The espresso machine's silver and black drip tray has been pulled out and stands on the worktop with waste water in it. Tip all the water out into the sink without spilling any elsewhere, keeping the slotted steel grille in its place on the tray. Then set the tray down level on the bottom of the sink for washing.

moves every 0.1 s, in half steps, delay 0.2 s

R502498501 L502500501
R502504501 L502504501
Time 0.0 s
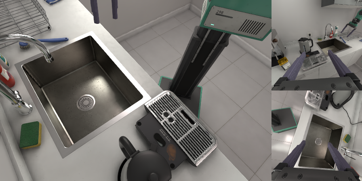C560 R479605384505591459436471429080e519576460 L604579327408532476472492596080e687623357

R502518501e500518500 L502518501e499520502
R502534501e500536500 L502534501e499536502
R502544501e502542501 L502546501e500546506
R502544501e504540501 L502546501e499546508
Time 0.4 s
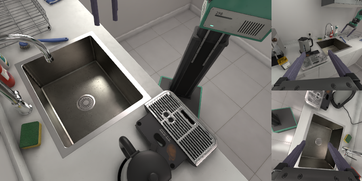C560 R479608384505591459436472429080e519578460 L604582327408532476472493596080e687625358

R502540501e502540501 L504540501e499542504
R502534501e500538500 L504534501e501536496
R502522501e497534497 L502522501e505526483
hold
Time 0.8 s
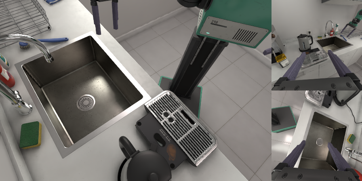C560 R479618384505591459436472429080e519587460 L604592327408532476472493596080e686635359

R502498501
hold
hold
hold
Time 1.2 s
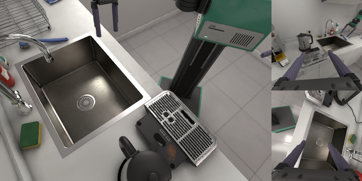C560 R479620383505591459436472429080e519591460 L604594326408533476472492596080e687638357

R504500500 L506500502
R508500495500500500497 L510500502
R516502487 L521500502
R523504479499502502500 L533500502
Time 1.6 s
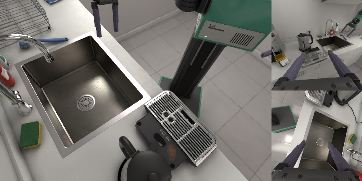C560 R480620383505591459436472429080e519591460 L604594327408532476472493596080e687639357

R536506467501502503491 L543498504
R552508456501502503487 L550498504
R562512445501504503500 L546500503
R568514436501504503492 L535500503
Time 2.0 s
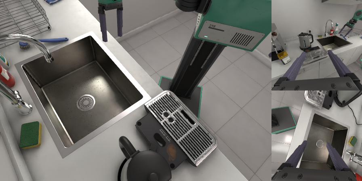C560 R486622377503592460435471429064e518591460 L612594327408532476472493596080e687640361

R572516431499504502500e470498473 L523500502
R574518430499504502492e461498461 L513500501
R577516429500504504500e452492447 L504500500
R578516432501504503495e447494432
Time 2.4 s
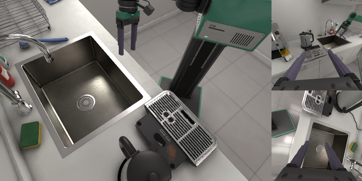C560 R501625363500592461434471431048e514589456 L619594328408532476472492596080e686642363

R579518434499506502500
R580520439500506504497
R584520445500506504500
R586522450500506504500
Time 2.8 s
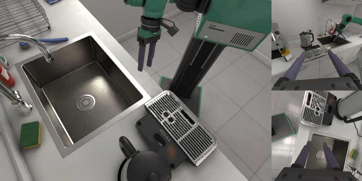C560 R518630348495593462432470433040e502588441 L619594328408533476472492596080e686642363

R590526456502508505500
R593526459502508505500
R592526461500508504500e517518358
R594528463500508504500
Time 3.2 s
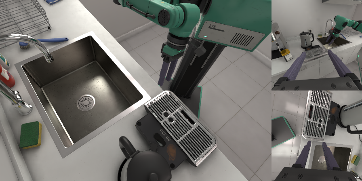C560 R537636337490593465430468436040e494592412 L619594327409533476472492596080e686642363

R592528467502508505500
R588526468502508505500
R578522470500506504500
R567518477500504504500e555496429
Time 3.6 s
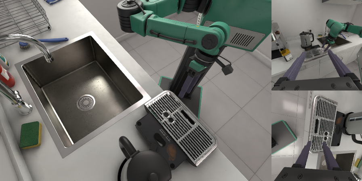C560 R557642328483593467427466441040e502597382 L619594327409533476472492596080e686642363

R549514485501504503500e547484450
R534510490e529490470
R519504495
R509500499500500500500
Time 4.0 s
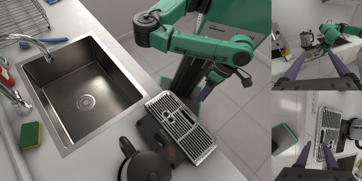C560 R571646323478593469426464443040e514596365 L619594327408532476472492596080e686642363

R502500501
R499500502
hold
hold
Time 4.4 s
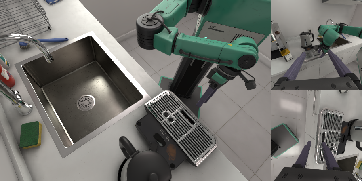C560 R573647322478593470426464443040e517596362 L619594327408533476472492596080e687642363

hold
hold
R499498504 L498498506
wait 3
R496506499
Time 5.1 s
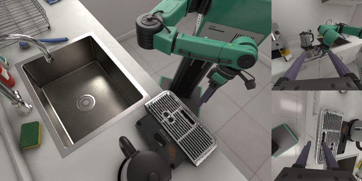C560 R573647322478593469426464443040e517596362 L619594328408532476472492596080e687642363

R493514495
R488524491
R484534487
R482538486
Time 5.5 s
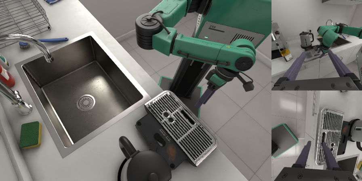C560 R572649321478593469426464443040e517597363 L619594328408532476472492596080e687642363

R482538485
R487532489
R493524495
R497518497498502499500
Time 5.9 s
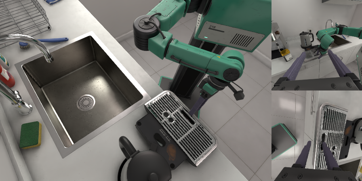C560 R568658318478593470426464443040e515600364 L619594328408532476472492596080e687642363

R496518499
R496518499
R495516496
R497512497
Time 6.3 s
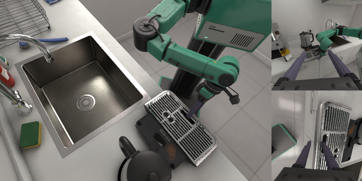C560 R567662316478593469425464444040e515602365 L619594328408532476472492596080e687642363

R498508499
hold
R499500502
R499498502500500500460
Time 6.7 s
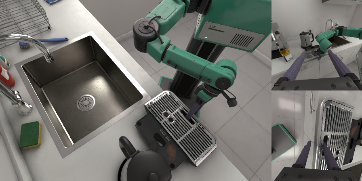C560 R567665315478593469425464444040e515603365 L619594328408532476472492596080e687642363

hold
hold
hold
hold
hold
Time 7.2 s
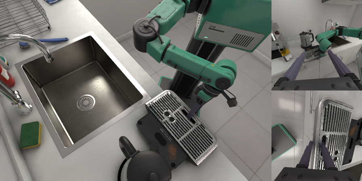C560 R567665315479593470425464444029e515603365 L619594328408532476472492596080e687642363

hold
hold
hold
hold
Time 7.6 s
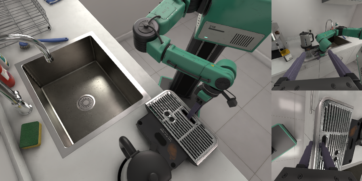C560 R567665315479593470425465444029e515603365 L619594328408532476472492596080e687642363

hold
hold
hold
hold
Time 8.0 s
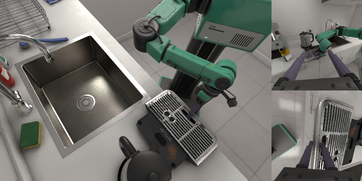C560 R567665315479593470425465444029e515603365 L619594328408532476472492596080e687642363

hold
hold
hold
hold
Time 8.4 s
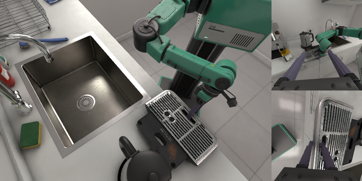C560 R567665315479593470425465444029e515603365 L619594328408532476472492596080e687642363

hold
hold
hold
hold
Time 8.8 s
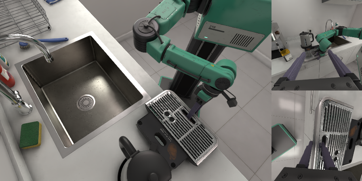C560 R567665315479593470425465444029e515603365 L619594328408532476472492596080e687642363

hold
hold
hold
hold
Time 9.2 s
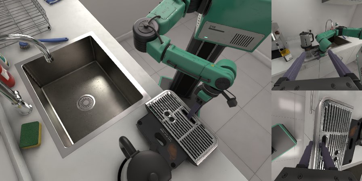C560 R567665315479593470425465444029e515603365 L619594328408532476472492596080e687642363

hold
hold
hold
hold
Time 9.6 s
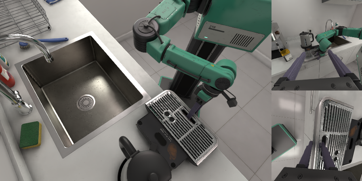C560 R567665315479593470425465444029e515603365 L619594328408532476472492596080e687642363

hold
hold
hold
hold
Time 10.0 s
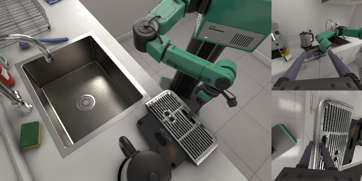C560 R567665315479593470425465444029e515603365 L619594328408532476472492596080e687642363

hold
hold
hold
hold
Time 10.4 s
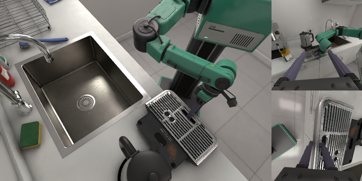C560 R567665315479593470425465444029e515603365 L619594328408532476472492596080e687642363

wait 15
R502500505
R506500507
R514498514
R521496519
R522492519496498505500
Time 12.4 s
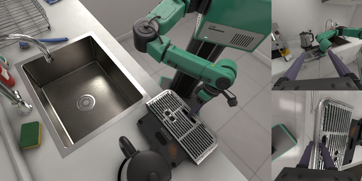C560 R567665316479593470425465444029e515603365 L619594328408533476472492596080e687642363

R520486521495498509500
R511476521489500513500
R504470519485500516500
R501476515489500513500
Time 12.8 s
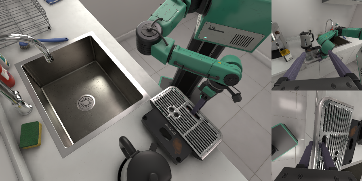C560 R572664321477592469426463444029e517604363 L619594327408533476472492596080e687642363

R499482508492498510500 L500498504
hold
R499492502498500506500
hold
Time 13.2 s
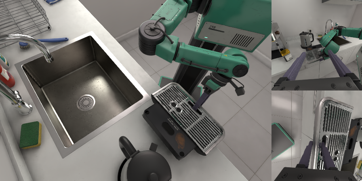C560 R572660323471588463429455446029e519602361 L619594328408532476472492596080e687642363

hold
hold
hold
R497492507
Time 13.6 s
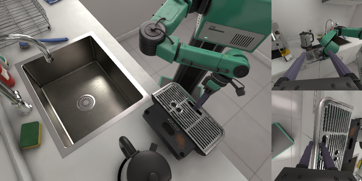C560 R572661323471589464429455446029e520602361 L619594328408533476472492596080e687642363

R496492511497502503500
R490490520497504503500
R484488530497506503500
R474484544496508505500e486476509
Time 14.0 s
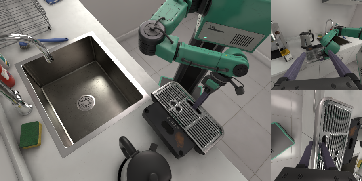C560 R572660324471589464428455447029e519602361 L619594328408533476472492596080e687642363

R466482553498510506500e480460512
R456482554499514504500e472460521
R445484547499518504500e464470531
R434486532498520506500e461484540
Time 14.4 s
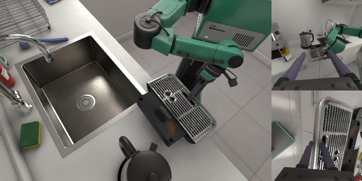C560 R566658333468589466425455452029e515597364 L619594328408532476473492596080e686642364

R424488518498522506500
R419490505499524504500
R415492497500526506500
R412492494500528506500
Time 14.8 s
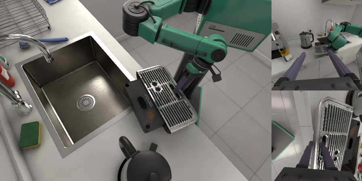C560 R550657339464589472418455465029e505594375 L619594328408532476473492596080e686642363

R413492492498526506500
R414492490497526507500
R414492490497526507500
R414492490498526506500
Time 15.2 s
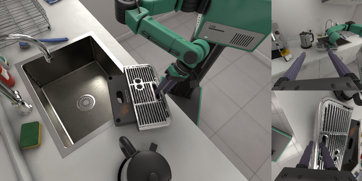C560 R531657337459589480412456482029e498593389 L619594328408533476473492596080e686642363

R414490490500526506500
R416490491500524506500
R417490491498524506500
R417492491500524506500
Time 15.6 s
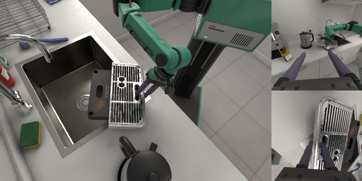C560 R511657334456589489410456499029e496593398 L619594328408533476472492596080e686642363

R418492490500522506500
R421496493499522508500
R426504497499524508500
R437518503500526506500
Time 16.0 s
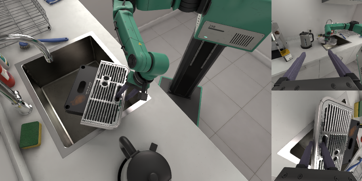C560 R492657332455589497412456515029e495593401 L619594328409533476472492596080e686642363

R446530507500526506500
R454544512502526507500
R463554518502526507500
R469564524502526505500
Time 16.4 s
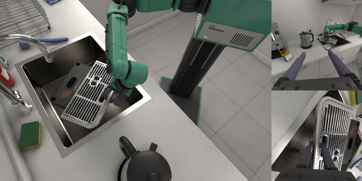C560 R478664333455589506417456533029e495595400 L618594328409533476472492596080e686642363

R471568525502526505500
R470568527502526505500
R470566527500526504500
R470564527502526505500
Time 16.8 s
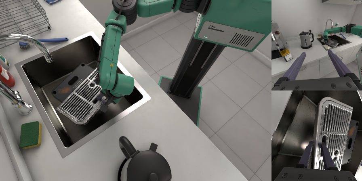C560 R470681337457589516425455549029e497600396 L618594328409533476472493596080e686642363

R470562527504524506500
R473558526502522505500
R476550523502520505500
R482536519502516505500
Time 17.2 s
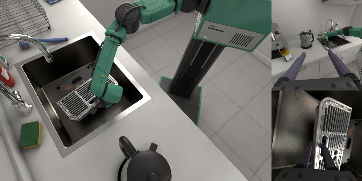C560 R462697343461589524437455563030e499606391 L618594328409533476472493596080e686642363

R489524513503510503500
R495512509503506503500
R500504506
hold
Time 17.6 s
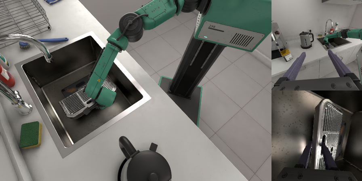C560 R457706346464589529445455570033e503613386 L619594328409533476472493596080e686642363

hold
hold
hold
hold
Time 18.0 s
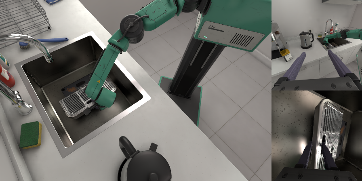C560 R457706347463588530445454570033e504614385 L619594328409533476472492596080e686642363

hold
hold
hold
hold
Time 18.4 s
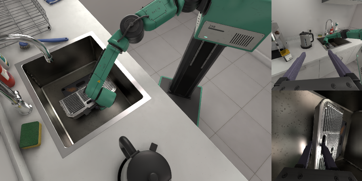C560 R457706347463588529445454570033e504614385 L619594328408533476472492596080e686642363

hold
hold
hold
hold
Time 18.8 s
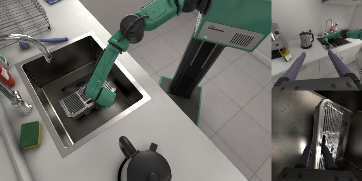C560 R457706347463588529445454570033e504614385 L619594328409533476472492596080e686642363

hold
hold
hold
hold
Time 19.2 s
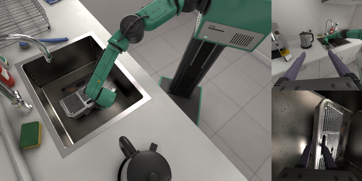C560 R457706347463588529445454570033e504614385 L619594328409533476472492596080e686642363

hold
hold
hold
hold
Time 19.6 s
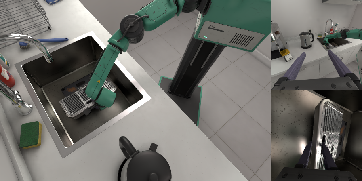C560 R457706347463588529445454570033e504614385 L619594328409533476472492596080e686642363

hold
hold
hold
hold
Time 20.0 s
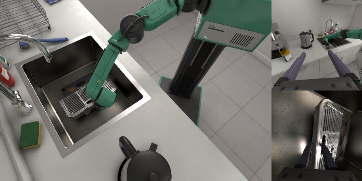C560 R457706347463588529445454570033e504614385 L619594328409533476472492596080e686642363

hold
hold
hold
hold
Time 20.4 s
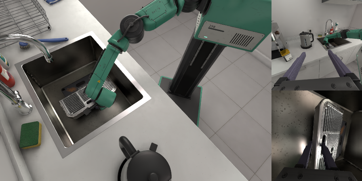C560 R457706347463588529445454570033e504614385 L619594328409533476472492596080e686642363

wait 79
R502494501498500499500
R501494503493500495500
R503496503485500490500
R503496503479500483500
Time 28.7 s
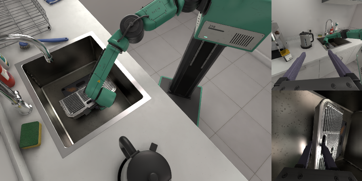C560 R457706347464588529445454570033e504614385 L619594328409533476472492596080e686642363

R500496504475502482500
R500494504477502482500
R501494503483500489500
R501494503490500494500
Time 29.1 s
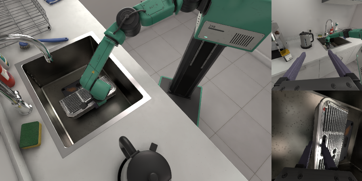C560 R457707347474595515441472576031e500612394 L619594328408533476473492596080e686642363

hold
hold
hold
hold
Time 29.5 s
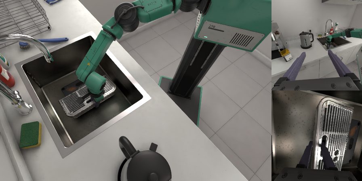C560 R457707347481598506439483578029e498611398 L619594328408533476472492596080e686642363

hold
R501486503498500499500
R501478503493500495500
R500464504487502490500
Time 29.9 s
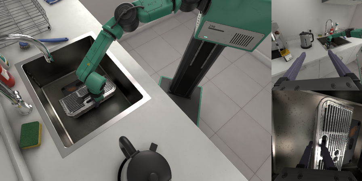C560 R457707347481598506439483578029e498611398 L619594328409533476472492596080e686642363

R500450506480502486500
R496440509477500482500
R496438511475500482500
R492440514475502482500
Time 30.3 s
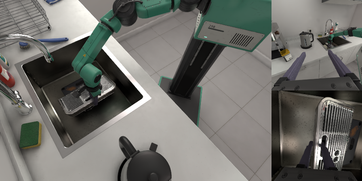C560 R457701348490599495439498579028e496608406 L618594328409533476473492596080e686642363

R492442516475502482500
R491444518475500482500
R491448518477500482500
R494452515477502482500
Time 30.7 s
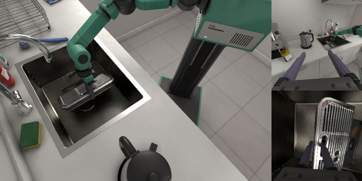C560 R455689350507596473441526576028e495602416 L618594328408533476472492596080e686642363

R497454514475502482500
R496454516475500482500
R493450517473500485500
R491438518473500492500
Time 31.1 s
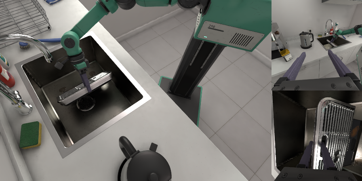C560 R453679353522585453447551568028e496601420 L618594328409533476473492596080e686642363

R488424521471500497500
R487416523470500501500
R487414523469500503500
R485416522467498502500
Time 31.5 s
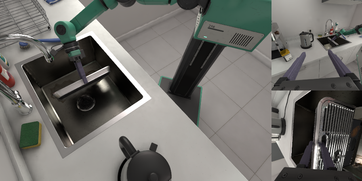C560 R450667357530569435452570553027e496599423 L618594328409533476473492596080e686642363

R485422522467498502500
R488430519467498502500
R488438519471500502500
R492454514480500503500
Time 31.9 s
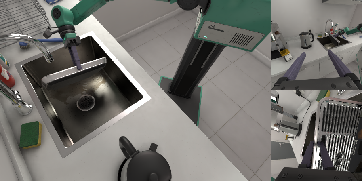C560 R446650361530550419451581532023e496595426 L618594328408533476473492596080e686642363

R499472508489500502500
R503486503
hold
hold
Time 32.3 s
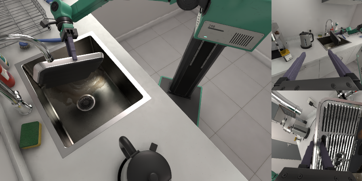C560 R444641364530536412451585518022e496597426 L618594328409533476472493596080e686642363

hold
hold
R503492503
hold
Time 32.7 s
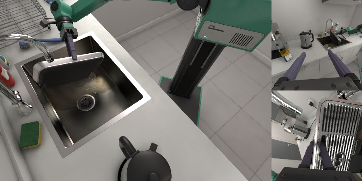C560 R444641364530536412451585518022e496597426 L618594328409533476472492596080e686642363

hold
hold
hold
R505492504496502500500
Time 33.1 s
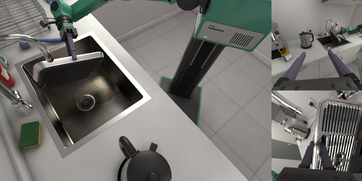C560 R444641364530536412451585518022e496597425 L618594328409533476472493596080e686642363

R505488504492502499500
R508480507485506494500
R511476511478510489500
R512476513476510489500
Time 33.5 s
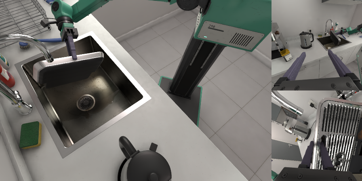C560 R444640364530533411452586516022e496596426 L618594328409533476472492596080e686642363

R510476513476510489500
R509482510484508492500
R508488507491504496500
R505490504
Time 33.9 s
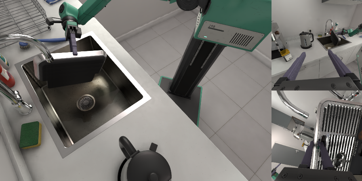C560 R445636366524515404462592504022e497593428 L619594328409533476472493596080e686642363

hold
hold
R504494501497500501500
hold
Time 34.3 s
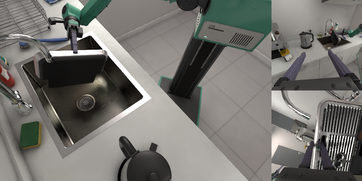C560 R446636367523511403464593502022e497592429 L618594328409533476472492596080e686642363

hold
hold
hold
hold
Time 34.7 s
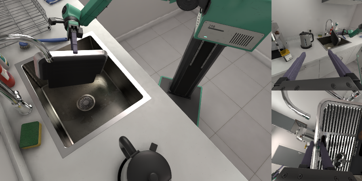C560 R446636367523510403464593501022e497592429 L618594328409533476472493596080e686642363

hold
hold
hold
hold
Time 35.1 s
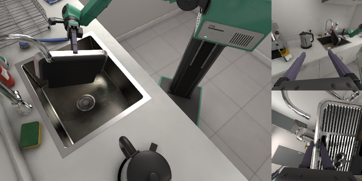C560 R446636367523510403464593501022e497592429 L618594328409533476472493596080e686642363

hold
hold
hold
hold
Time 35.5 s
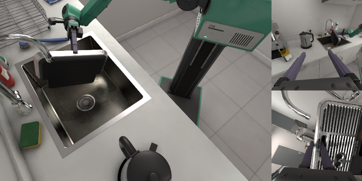C560 R446636367523510403464593501022e497592429 L618594328409533476472493596080e686642363

hold
hold
hold
hold
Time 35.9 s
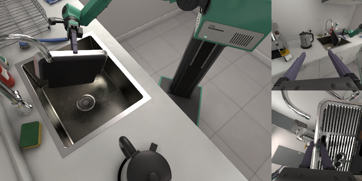C560 R446636367523510403464593501022e497592429 L618594328409533476472493596080e686642363

hold
hold
hold
hold
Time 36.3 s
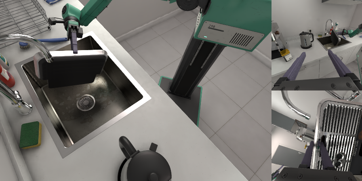C560 R446636367523510403464593501022e497592429 L618594328409533476472493596080e686642363

hold
hold
hold
hold
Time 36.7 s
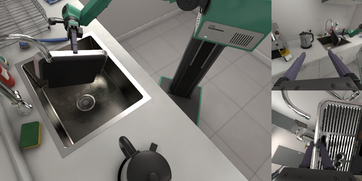C560 R446636367523510403464593501022e497592429 L618594328409533476472493596080e686642363

hold
hold
hold
hold
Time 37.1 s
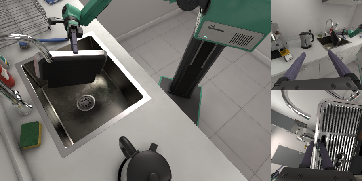C560 R446636367523510403464593501022e497592429 L618594328409533476472493596080e686642363

hold
hold
hold
hold
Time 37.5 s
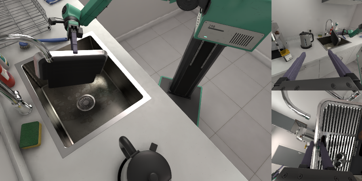C560 R446636367523510403464593501022e497592429 L618594328409533476472493596080e686642363

hold
hold
hold
hold
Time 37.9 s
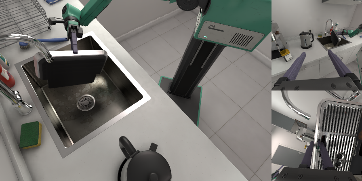C560 R446636367523510403464593501022e497592429 L618594328409533476472493596080e686642363

hold
hold
hold
hold
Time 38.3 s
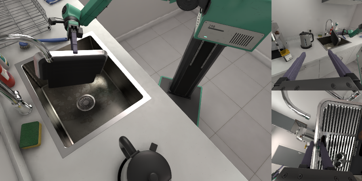C560 R446636367523510403464593501022e497592429 L618594328409533476472493596080e686642363

hold
hold
hold
hold
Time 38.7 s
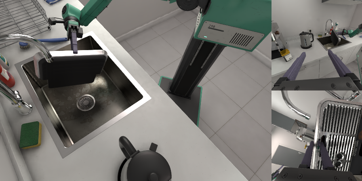C560 R446636367523510403464593501022e497592429 L618594328409533476472493596080e686642363

R507498498502500501500
R508504495506498500500
R511516487514496501500
R512528479523494502500
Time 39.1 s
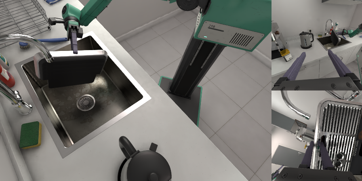C560 R446636367523511403464593502022e497592429 L618594328409533476472493596080e686642363

R515538473530494501500
R517546472532494502500
R519550473532494502500
R519554473532494500500
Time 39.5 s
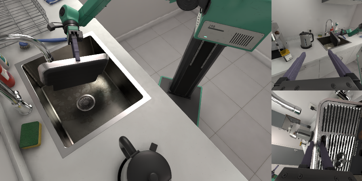C560 R448643362527529408464592518022e497591428 L618594328409533476472493596080e686642363

R519558473534492500500
R519562473532492502500
R518558475529494503500
R519554478526496504500
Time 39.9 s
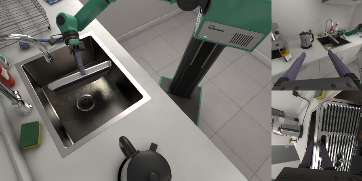C560 R452657356533552421463584540022e496596425 L619594328409533476472493596080e686642363

R518540481519498505500
R516528487514498508500
R515522489512500509500
R513520488512500509500
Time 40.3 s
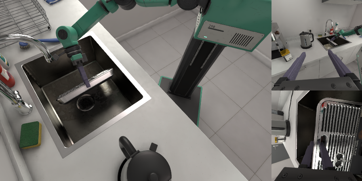C560 R455670350534567434460574554022e496603421 L618594328409533476472492596080e686642363

R513518490512500509500
R513516488510500508500
R513518488510500508500
R515518489512500509500
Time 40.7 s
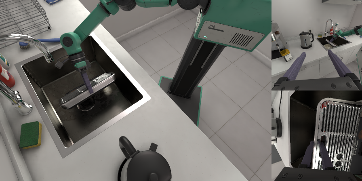C560 R458676347530575441455566560022e496603420 L619594328409533476472493596080e686642363

R516520487515500512500
R517526483516500513500
R521532478522498515500e499504476
R523538475527498519500
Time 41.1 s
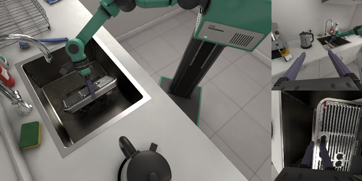C560 R461682343525582448451557566022e496603419 L618594328409533476472493596080e686642363

R522540472527500524500
R522546476527500524500
R521546480528500522500
R517548483530500522500
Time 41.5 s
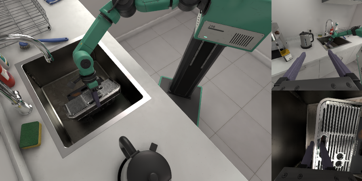C560 R465692338513593464445537575022e496605412 L618594328409533476472492596080e686642363

R514548486530498522500
R511546489528498522500
R508536495523500518500
R507526498516500513500
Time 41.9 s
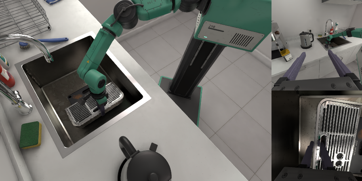C560 R468705333498599485441511580022e498610399 L618594328409533476472493596080e686642363

R504516501513500511500
R504510501512500509500
R504506501509498505500
R504506501507498505500
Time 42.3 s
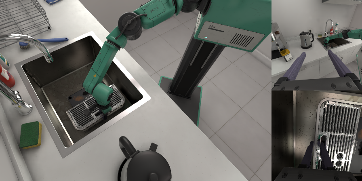C560 R469713332488599498441495580022e502615389 L619594328409533476472493596080e686642363

R504502501505500504500
R503500503
hold
hold
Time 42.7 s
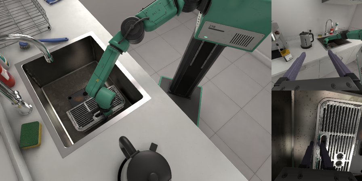C560 R469715331484599501441490580022e504616386 L619594328409533476472492596080e686642363

R502496505504500500500
hold
hold
hold
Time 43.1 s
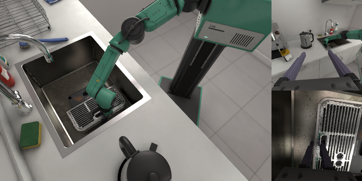C560 R469715331484599501441489580022e505616385 L619594328408533476472492596080e686642363

R503494503504500500510
R503494503504500500508
hold
hold
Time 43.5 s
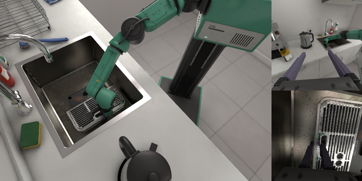C560 R469715331484599502441489580030e505617385 L619594328408533476472492596080e686642363

hold
R504500500
R505500498
hold
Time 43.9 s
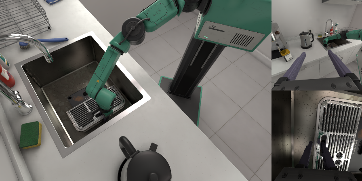C560 R470715331484599503441488580030e505617385 L619594328408533476472492596080e686642363

R502496501
R502492501
R504486501
R506478502
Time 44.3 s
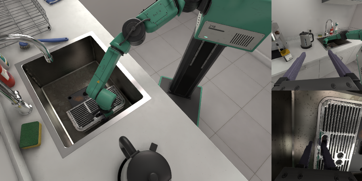C560 R470715331484599503441488579030e506617384 L619594328408533476472492596080e686642363

R504470501
R503462503
R502450507500500500504
R496434511
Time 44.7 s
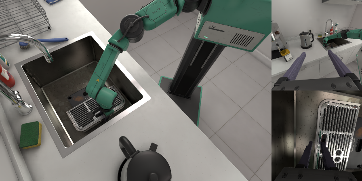C560 R471711331484599503441488579030e503614386 L619594328408533476472492596080e686642363

R492422514500500500519
R492418516
R492418516500500500516
R490422515
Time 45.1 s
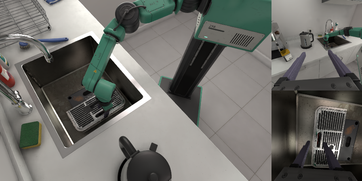C560 R470697333484599503440488579049e498606393 L619594328408533476473492596080e686642363

R492436514501502498505
R496458509
R499478504
R499490502
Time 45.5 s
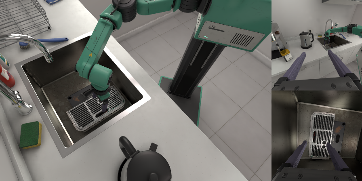C560 R467681336484599502441488580070e495600401 L619594328408532476473492596080e686642363

hold
hold
hold
hold
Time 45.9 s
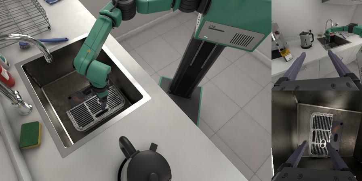C560 R467678336484599503441488580070e495599402 L619594328408533476472492596080e686642363

hold
R504498500
hold
hold
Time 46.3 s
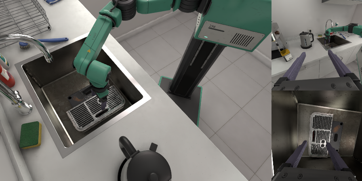C560 R467678336484599503441488580070e495599402 L619594328408533476472492596080e686642363

hold
hold
hold
hold
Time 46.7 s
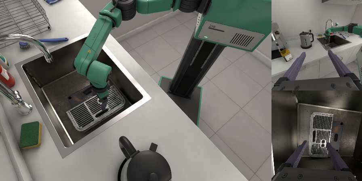C560 R467678336484599503441488580070e495599401 L619594328408533476472492596080e686642363

hold
hold
hold
hold
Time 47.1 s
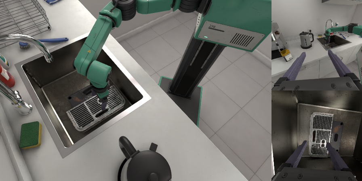C560 R467678336484599503441488580070e495599401 L619594328408533476472492596080e686642363

hold
hold
hold
hold
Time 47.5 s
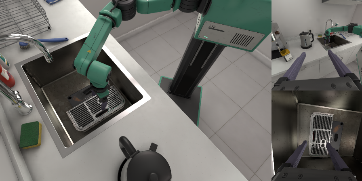C560 R467678336484599503441488580070e495599401 L619594328408533476472492596080e686642363

hold
hold
hold
hold
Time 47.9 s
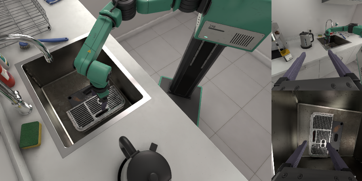C560 R467678336484599503441488580070e495599401 L619594328408533476472492596080e686642363

done
